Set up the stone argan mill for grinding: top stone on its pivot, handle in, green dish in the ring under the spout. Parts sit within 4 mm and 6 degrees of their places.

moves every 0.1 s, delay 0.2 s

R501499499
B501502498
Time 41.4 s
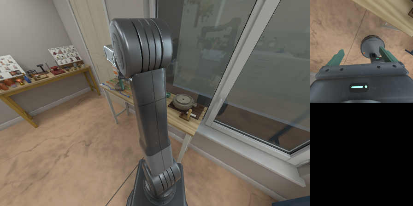C540 R461593392500600500599500489110e491514307

B505508493
B510517486
B516526479
R498501501 B520533472
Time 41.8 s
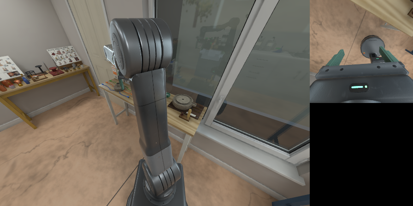C540 R461592392500600500599500489110e490514307

B525539466
B528544461
B532549457
B534553454
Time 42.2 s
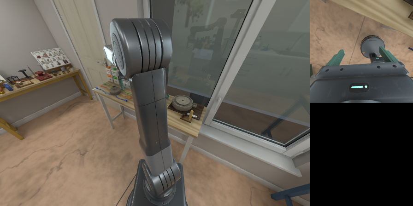C540 R461593392500600500599500489110e493514305

B536556451
B537557450
B538557450
B537556450
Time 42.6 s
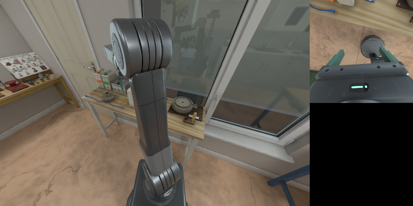C540 R461593392500600500599500489110e491514307

B535554452
B533551455
B530547459
B526542464
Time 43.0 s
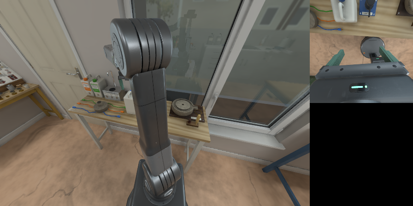C540 R461593392500600500599500489110e491514307

B522535469
B518528475
B513521482
B507513490
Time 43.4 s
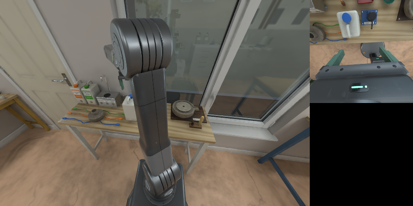C540 R462593392500600500599500489110e492514305

hold
hold
hold
hold
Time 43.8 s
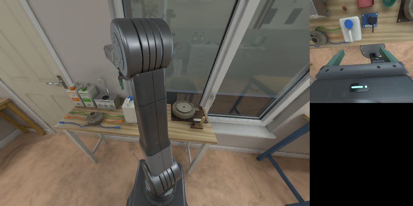C540 R461593392500600500599500489110e491514306

hold
hold
hold
R507502499500499500460
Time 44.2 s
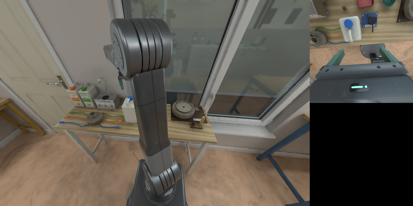C540 R461593392500600500599500489110e491514307

R516505498500498500460
R530510496500495500460
R542515495500493500500
R552519495500490500460
R557522495500487500460
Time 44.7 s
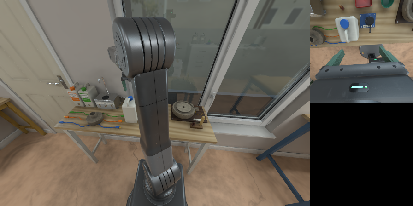C540 R473597391500600500600500496085e495513305

R558523494500486500468
R558523494500485499500
R558524495501483499500
R558524495501482500500
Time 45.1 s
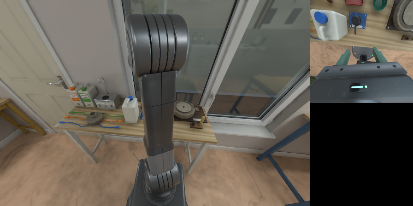C540 R497608389500600500599501517049e500513304

R558523495500482499500
R558522495500482499500
R558522495500481499500
R559522495500481499500
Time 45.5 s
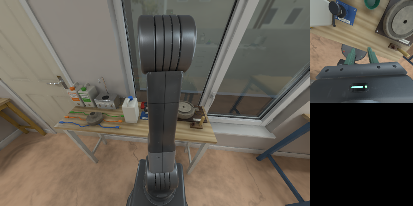C540 R523618387499600500590501543038e504514308

R558522495500482499500
R558523495500483499500
R558524495500484499500
R556527495500485499500
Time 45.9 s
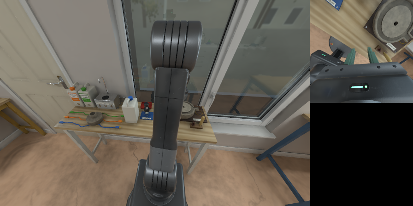C540 R544627384499600500578501563038e513517317

R553531495500486499500
R548535496500488499500
R534539497500491499500
R519539499501494499500
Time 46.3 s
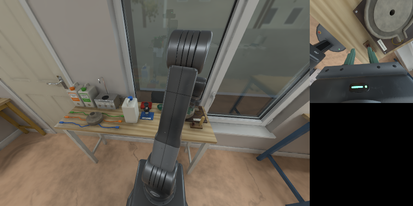C540 R568639382500600500562501578038e525523328

R508531499
R502520499
R499509499500500500500
hold
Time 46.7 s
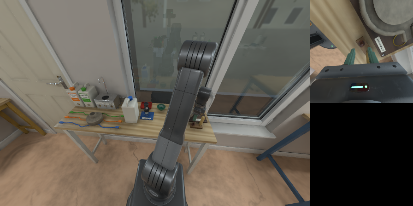C540 R576654381500600500556500583038e532529336

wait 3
R499499499
hold
hold
R499503498
R500510498
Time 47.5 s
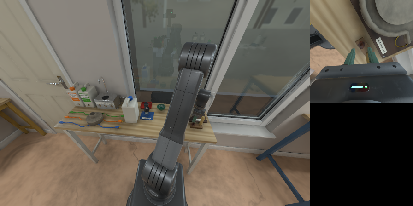C540 R576656381500600500556500583038e532529336

R501518498
R501523499
R500519499
R499513499
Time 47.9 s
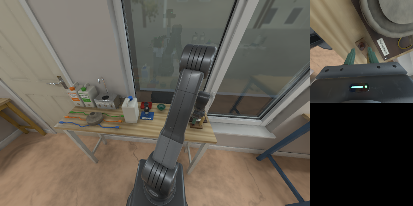C540 R576663381500600500556500583038e535532340

R499506499
hold
hold
R499499499500500500462
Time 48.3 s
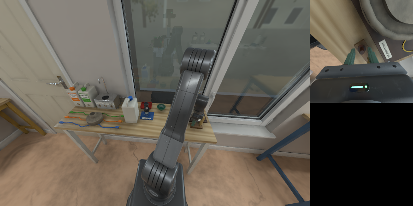C540 R576667381500600500556500583038e536534342

hold
hold
hold
hold
hold
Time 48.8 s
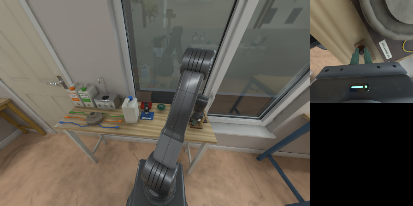C540 R576667381500600500556500583013e536534342

R499498499
R499491499
R499483500
R498472504
R496462510
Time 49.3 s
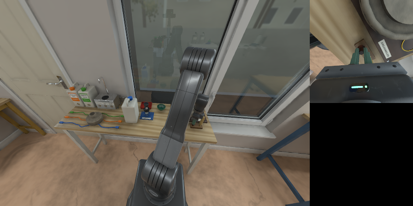C540 R576663381500600500556500583013e535532340

R492458520
R489460529
R487464536
R486467540
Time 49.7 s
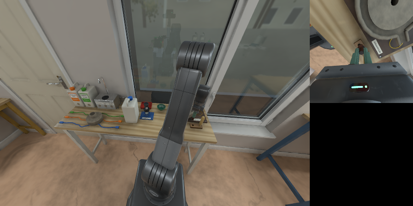C540 R573645392500600500556500583013e529527335

R485472543
R484480544
R484493544
R485505541
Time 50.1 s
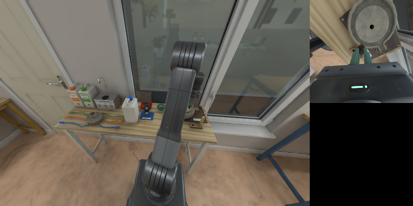C540 R567634411500600500556500583013e525530341

R490512527
R495513512
R498508502
hold
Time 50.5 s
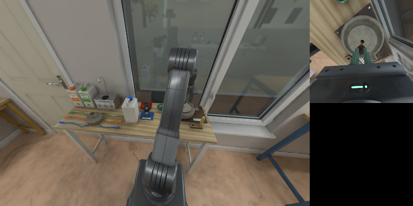C540 R563639421500600500556501583013e524536349

hold
hold
R500506500
R501514500
R501518499
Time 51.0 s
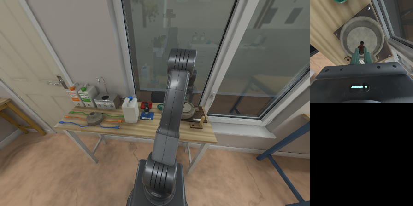C540 R563640421500600500556500583013e524536350

R501518499
R500518499
R500517500
R499515499
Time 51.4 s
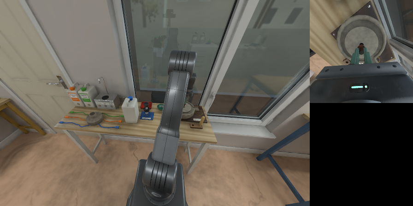C540 R564649421500600500556500583013e525539353

R499513499
R499507499
hold
hold
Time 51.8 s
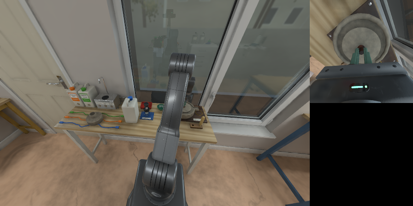C540 R564654421500600500556500583013e526542356

R500501499500500500517
hold
hold
hold
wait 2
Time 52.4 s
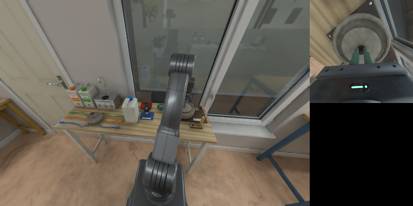C540 R564655421500600500556500583030e526542356

R499494499
R499487499
R496475499500499500500
R491463498500497500500
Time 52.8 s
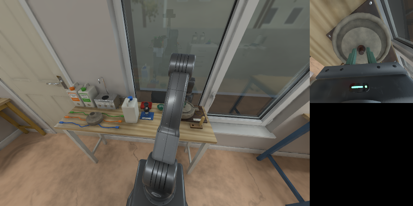C540 R564653421500600500556500583030e526541355

R477459497500494500540
R459461494500491500540
R446466493500488500540
R440471492500486500540
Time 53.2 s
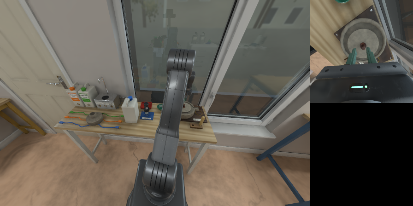C540 R557638420500600500550500586030e519533347

R439475492500485500533
R438477491500484500500
R438478492500483500500
R438479492500482500500
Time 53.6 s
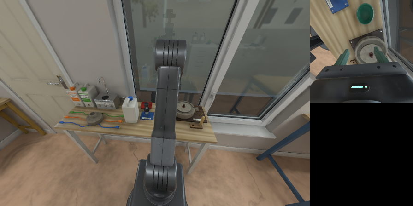C540 R531626417500600500531500595078e506525336

R438480492500482501500
R438480491500481501500
R437480492500480501500
R437482492500479501500
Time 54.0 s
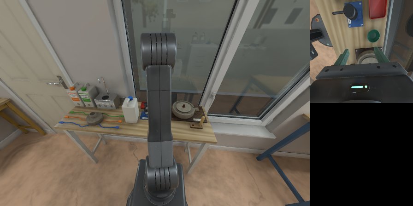C540 R504617414500600500504500600078e497521328

R437483492499479500500
R437484492500479500500
R436487491500479501500
R436489491500479501500
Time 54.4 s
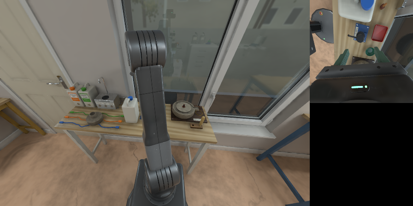C540 R476609411501600500473500596078e488520325

R436493492500479501500
R435497491500479501500
R435500491500479501500
R436504492500479500500
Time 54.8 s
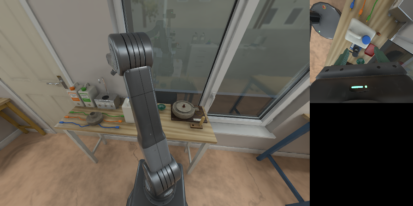C540 R444606408500600500440500580078e478523325

R437510492500480500500
R438516492500481501500
R440520492500482501500
R441524492500482501500
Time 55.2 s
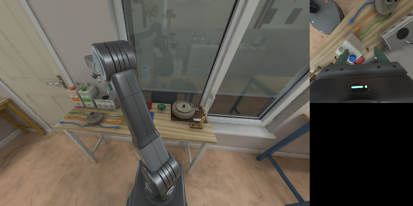C540 R419609405501600500421501561078e463529328

R443529492500483501500
R445533492500484501500
R448537493500486501500
R451542493500487501500
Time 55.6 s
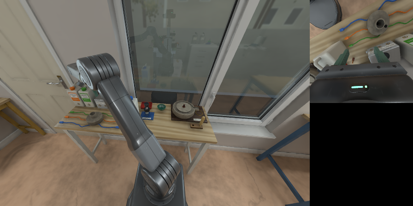C540 R393621402501600500407501538078e447541332

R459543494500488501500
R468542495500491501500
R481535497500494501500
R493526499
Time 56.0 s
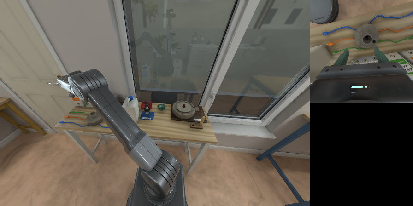C540 R372641399500600499402501518078e433556335

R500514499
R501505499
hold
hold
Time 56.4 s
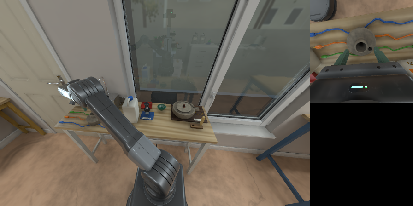C540 R370649399500600499401500516078e431560336

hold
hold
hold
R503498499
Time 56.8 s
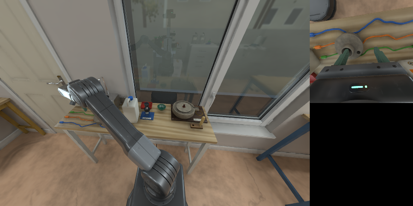C540 R369649399500600499401500516078e431560336

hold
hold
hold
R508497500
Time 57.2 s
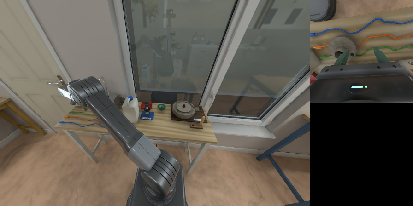C540 R370649399500600499401500516078e431560336

R517494501501499500500
R530491503501497500500
R541493505500496500500
R545505506500495500500
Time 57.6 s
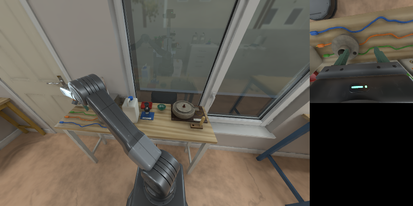C540 R379647401500600500401500513078e435554336

R540519505500495500500
R524529503
R509531501
R502526499
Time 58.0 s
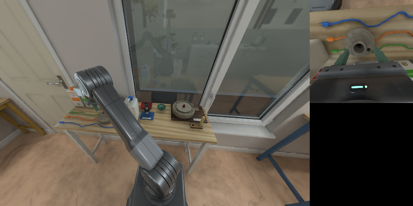C540 R393656403500600500400500508078e442550338

R501518499
R501509499
hold
R501499499500499500500
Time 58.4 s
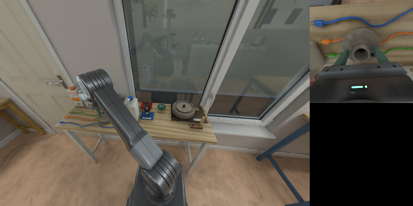C540 R393663403500600500400500508078e440553340

R501498499500499500460
R501499499500500500460
R500499499500500500460
R500499499500500500460
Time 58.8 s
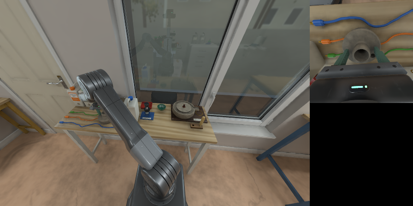C540 R393663403500600500400500507077e440553340

R501498499500500500460
R501499499500500500490
R501499499500500500490
R501499499500500500490
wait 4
R501493499
R501486499500501500500
R501471499500503500500
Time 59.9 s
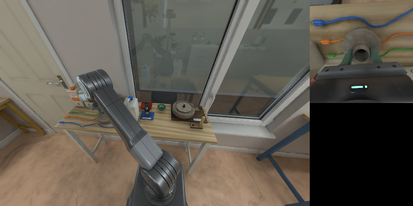C540 R393663402500600500400500507052e440553340

R501455500501506500500
R503443500501509500500
R505432500501512501500
R508427501501515501500
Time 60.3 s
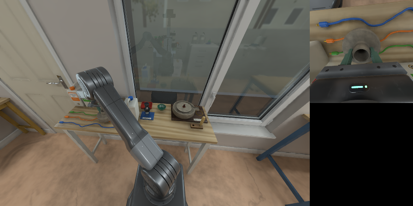C540 R394648402501600499401501516052e444547337

R512428501500517500500
R517431502500518500500
R523433503501519501500
R532437503501520501500
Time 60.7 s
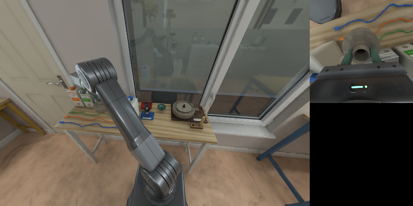C540 R397623403501600499407501536051e453537331

R540443504500522500500
R548452505500523500500
R555461506501523500500
R561472506501524500500
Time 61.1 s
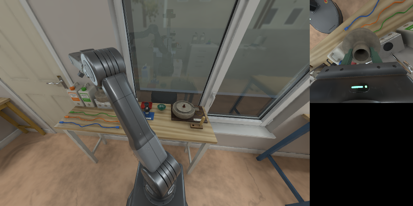C540 R412599405500600499423501564051e465529327

R564480506500525500500
R566489506500525500500
R567494506500525500500
R566499506500525500500
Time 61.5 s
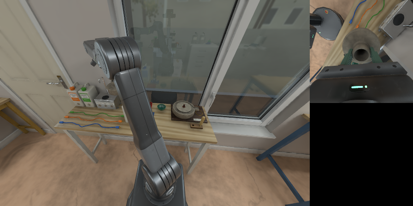C540 R442590408500600500455500590051e478522323

R566502506500525499500
R566505506500526499500
R565507506500526500500
R565509506500525500500
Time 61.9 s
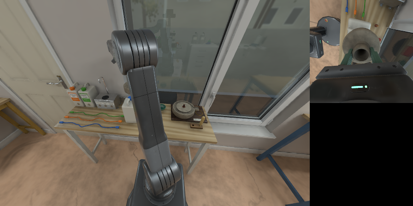C540 R470592411500600500493500600051e489519321

R565511506500524500500
R564512506500524500500
R564513506500524499500
R564515506500523499500
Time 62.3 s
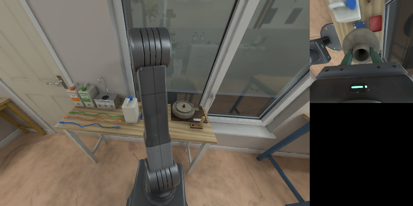C540 R494598413499600500526500597051e497519323

R563516506500522500500
R562517506500521500500
R562518506500520500500
R561520506500519500500
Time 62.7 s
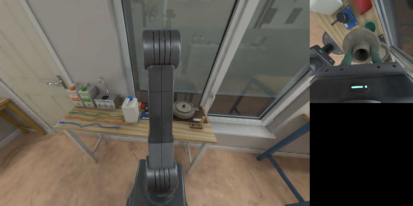C540 R521606416500600500557500582051e505521329

R560522506500518500500
R557525506500516500500
R553527506500514500500
R541528504500511500500
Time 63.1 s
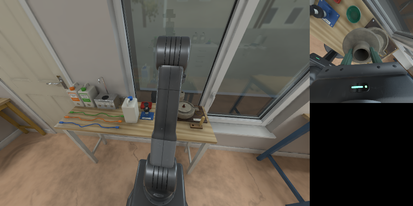C540 R548617419500600500578500563051e516527339

R528525502500508500500
R513518500500504500500
R504511500
R499503500
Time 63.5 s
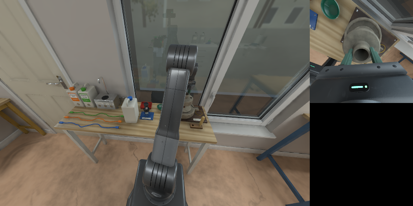C540 R564630420500600500587500550051e523533346

hold
hold
hold
hold
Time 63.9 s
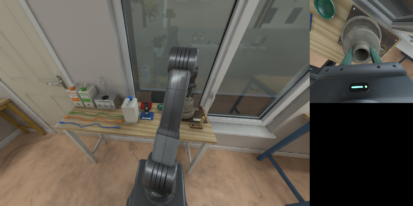C540 R564633420500600500587500550051e524534347

R498495499
R497495499
hold
hold
hold
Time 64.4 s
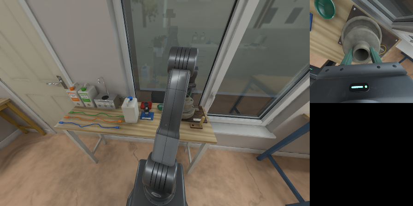C540 R564634420500600500587500550051e523534347

R499498500500497500500
R498501501500494500500
R498506501500495500500
R499509500500497500500
R499511499
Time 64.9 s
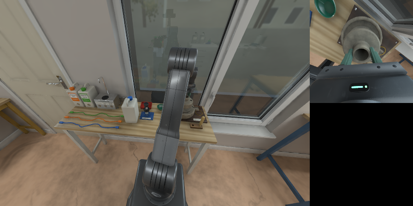C540 R563637421500600500583500555051e524535348

R499511499
R499507499
R499503498
R499499499
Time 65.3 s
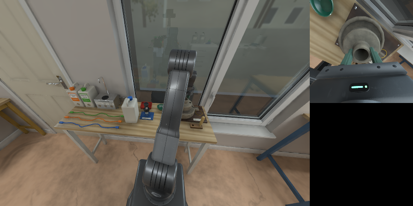C540 R563643421500600500583501556051e524537351

R499497499
hold
hold
R499501499500499500517
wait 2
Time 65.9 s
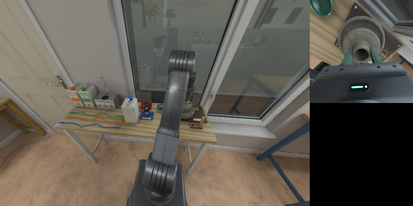C540 R563644421500600500583500556051e525538351

hold
hold
hold
R499495498
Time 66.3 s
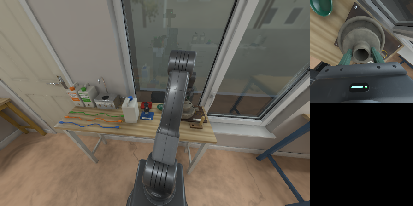C540 R563644422500600500582500557068e525538352

R499488499
R500477498
R502464496500499500500
R507459487500497500500
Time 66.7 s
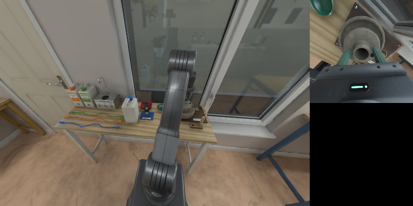C540 R563641421500600500582500557068e524536350

R515464475500494500500
R523473464500491500482
R527482458500490500500
R527492456500489500500
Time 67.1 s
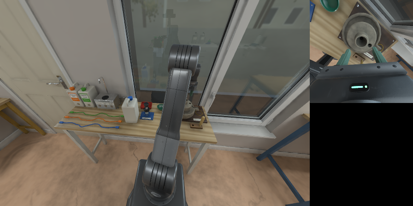C540 R568625414500600500578500562068e525529339

R527500455500489500500
R527508455499489500500
R527515457499490499500
R523524463500491499500
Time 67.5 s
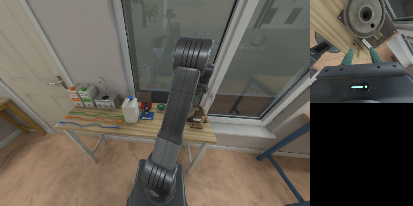C540 R580623395499600501567500574050e528524329

R518532470500492500500
R511532480500495500500
R504525492
R500513498
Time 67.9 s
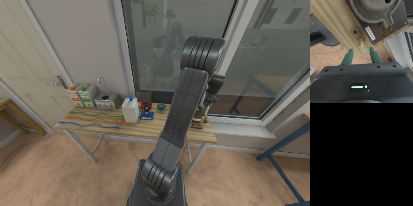C540 R590635380499600500557500582050e534525328

R498505499
hold
R499499500
hold
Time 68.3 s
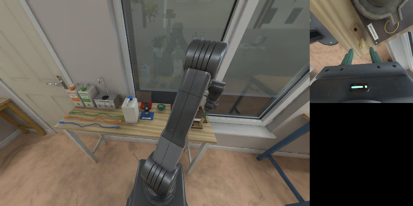C540 R590640379500600500556500583050e535526329

R499503500
R498511501
R498521501
R499529500
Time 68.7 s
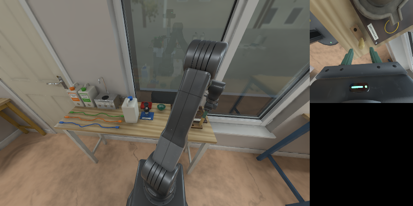C540 R590643380500600500556500583050e536527331

R499530499
R499524499
R499515499
R499506499
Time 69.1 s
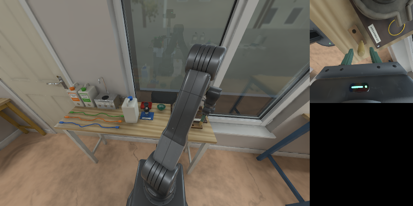C540 R590654380500600500556500583050e540532336

hold
hold
R499499499500500500460
R499499499500500500460
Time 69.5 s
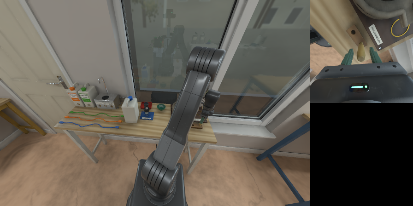C540 R590657380500600500556500583050e540532337

R499499499500500500460
R499499499500500500465
hold
hold
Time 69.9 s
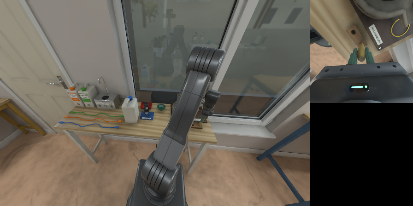C540 R590657380500600500556500583023e540532337

R499495499
R499489499
R499480501
R497470504
R494463511
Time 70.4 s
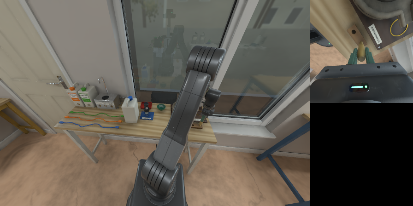C540 R590652380500600500556500583023e539531335

R492460519
R490460525
R488461527
R487462529
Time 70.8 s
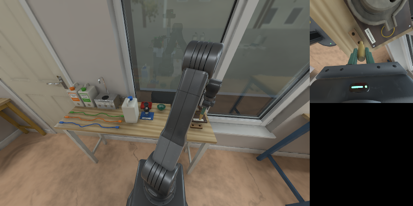C540 R587636388500600500556500583023e533527332

R487463531
R486467534
R485473537
R484484539
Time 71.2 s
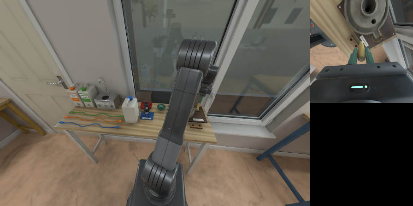C540 R582620402500600500556500583023e529527334

R484497538
R488506530
R493511516
R497509506
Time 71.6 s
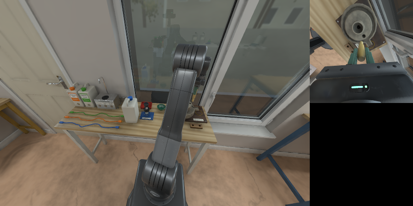C540 R576618418500600500556501583023e528532343

hold
hold
hold
R500507499
R500514500
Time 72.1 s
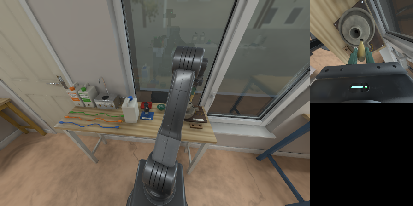C540 R575620420500600500556500583023e528533345

R499516501
R499514500
R499514499
R500515499
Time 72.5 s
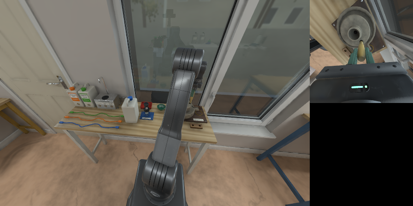C540 R575627420500600500556500583023e529535347

R499515499
R499513499
R499507499
hold
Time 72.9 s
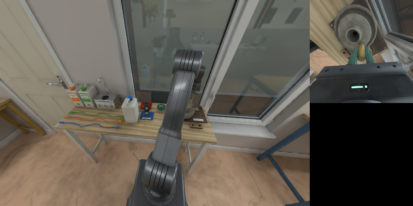C540 R575633420500600500556500583023e529537349

hold
R499501499500500500519
hold
hold
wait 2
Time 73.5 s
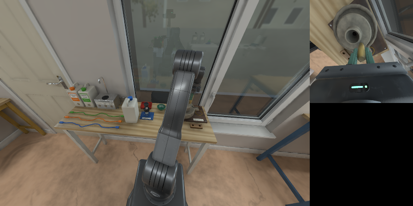C540 R575634420500600500556500583023e530537349

hold
R500494499
R500486499
R499475499
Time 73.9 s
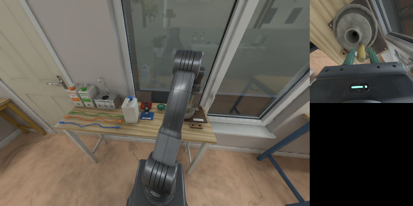C540 R575634420500600500556500583042e529537349

R499463499
R491459501
R477463504
R462477507499500500540
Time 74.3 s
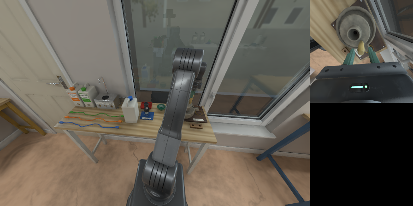C540 R574620420500600500556500583042e527533345

R452495509500500499540
R450512510500500500540
R452523510500500500540
R455530509500500500540
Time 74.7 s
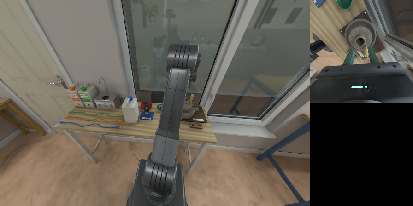C540 R556616425500600500556500583067e519531344

R456533508500500500525
R457535508
R458535508
R459535508
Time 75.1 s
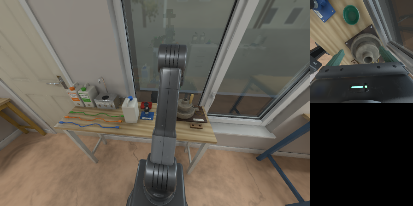C540 R539629428501600499557500582110e511533349

R460536508
R464538506
R471541505
R481537503
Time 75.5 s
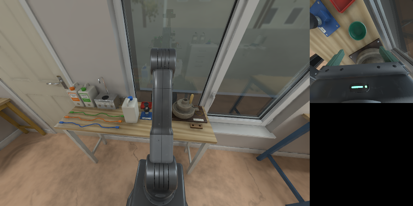C540 R519647433501600499557500582110e503539356

R492528501
R499516499
hold
hold
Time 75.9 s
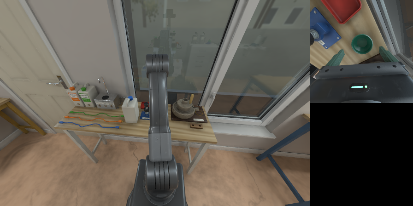C540 R514660434501600499557500582110e501544362

hold
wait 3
R501500499
hold
R501499499
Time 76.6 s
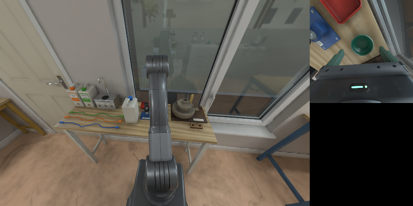C540 R515660434500600500557500582110e501544362

hold
hold
R500505500
R500511501
R501519501
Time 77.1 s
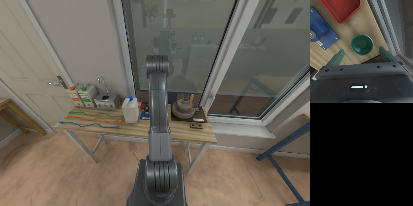C540 R515662434500600500557500582110e501545362

R501523501
R500520500
R500513499501499500462
R500506498
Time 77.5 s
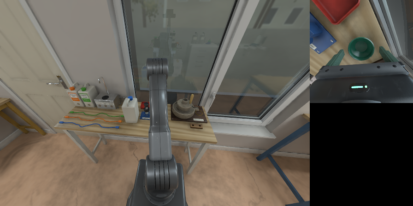C540 R515671434500600500556500583110e501550366

R500501499500500500500
hold
hold
hold
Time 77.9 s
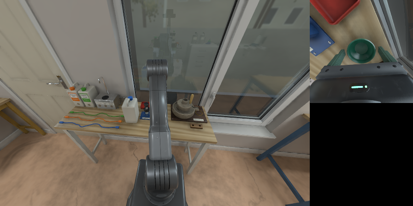C540 R515672434500600500556500583083e501551367

R500498499
R501492499
R503484498
R510471497
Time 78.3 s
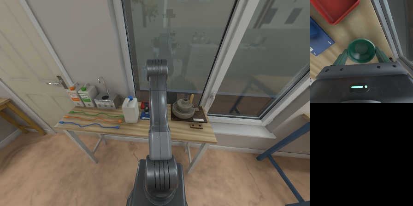C540 R515671434500600500556500583082e501550366

R518459496
R527449494
R533445493
R538444492
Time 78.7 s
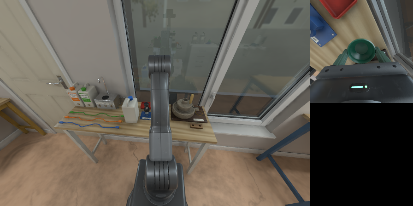C540 R522654433500600500556500583082e505542359

R541447492
R544450492
R547453491
R551456491
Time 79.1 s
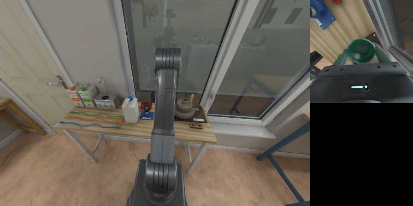C540 R540631430500600500556500583082e513534350

R554462490
R558469489
R561477488500500500500
R563490488
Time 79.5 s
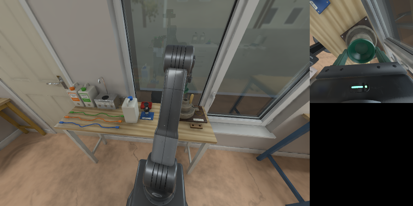C540 R567613425500600500556500583082e522533346

R563503488
R560517488
R556529488
R547542489
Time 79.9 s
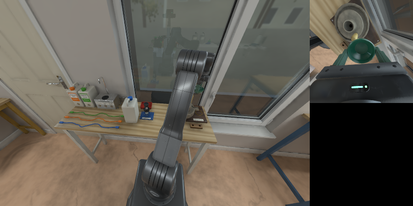C540 R591615420499600500556500583082e536538348

R538551490
R526558492
R517561494
R510560497
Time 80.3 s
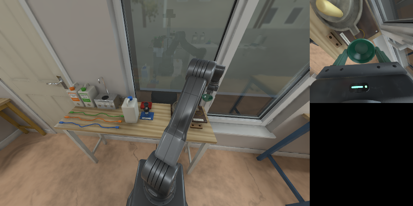C540 R608637416499600500556501583082e548549353

R504554498
R500539499
R499523498
R499509499
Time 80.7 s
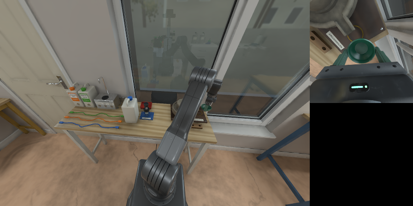C540 R611660415500600500556500583082e553558358

R499502499
hold
hold
hold
hold
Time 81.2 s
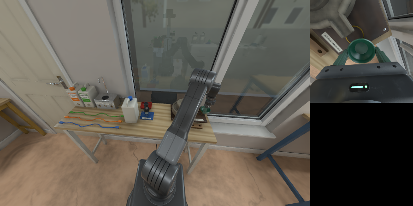C540 R612663415500600500556500583082e553559358

R498498500
hold
R498498499
hold
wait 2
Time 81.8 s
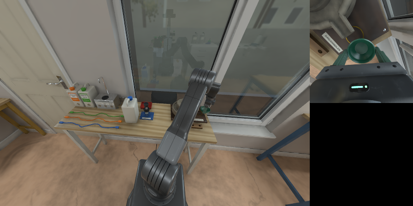C540 R611663415500600500556500583082e553559358

R498505500
R496510500
R491510501
R486506501
R482502501
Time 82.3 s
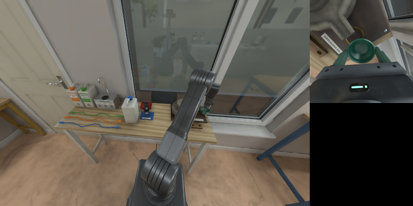C540 R609667416500600500556500583082e553560359

R482499501
R484498501
R486500500
R492502500
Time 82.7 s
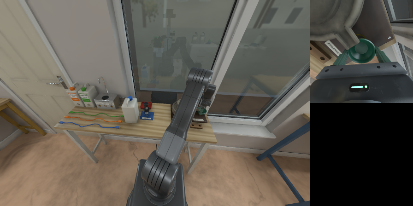C540 R603667417500600500556500583082e549558360

R497504500
R499503500
hold
hold
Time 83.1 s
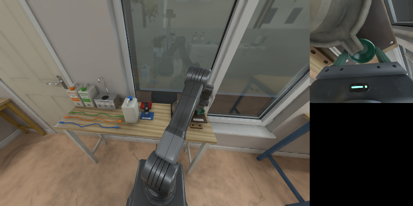C540 R601669417500600500556500583082e548558360

R499500499500500500518
hold
hold
hold
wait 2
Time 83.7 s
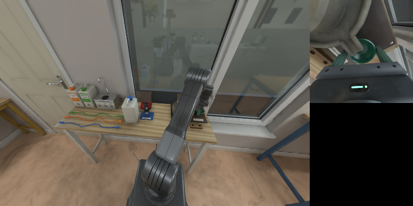C540 R601669417500600500556500583100e548558361

R499496499
R500491499
R501481499
R503471498
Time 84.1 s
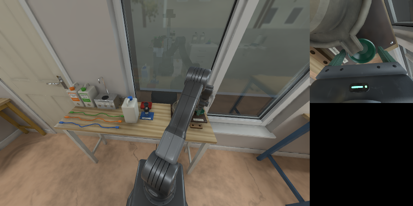C540 R601668417500600500556500583100e548557360

R506463495
R511460492
R514460490
R514464488
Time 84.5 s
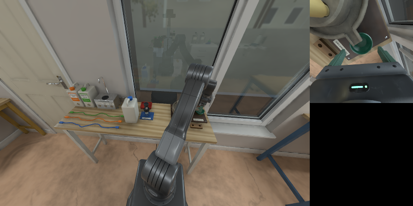C540 R604653415500600500556500583100e548551355

R512472489
R508481492
R504490495
hold
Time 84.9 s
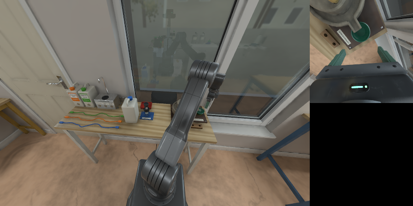C540 R610641411500600500556500583100e548547350

hold
hold
hold
hold
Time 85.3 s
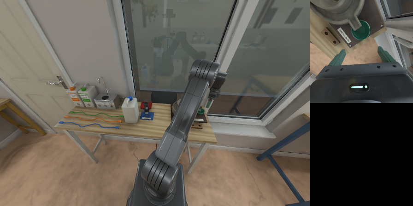C540 R610640411500600500556500583100e549547350

hold
hold
hold
hold
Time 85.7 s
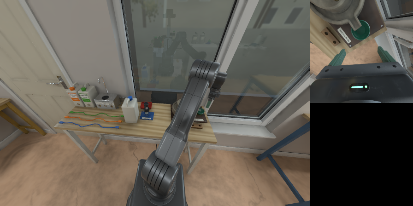C540 R610640411500600500556500583100e549547350

hold
hold
hold
hold
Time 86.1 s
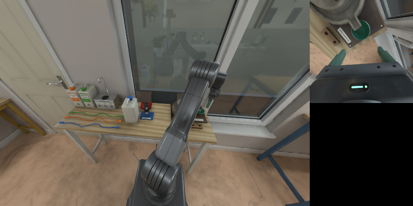C540 R610640411500600500556500583100e549547350

done
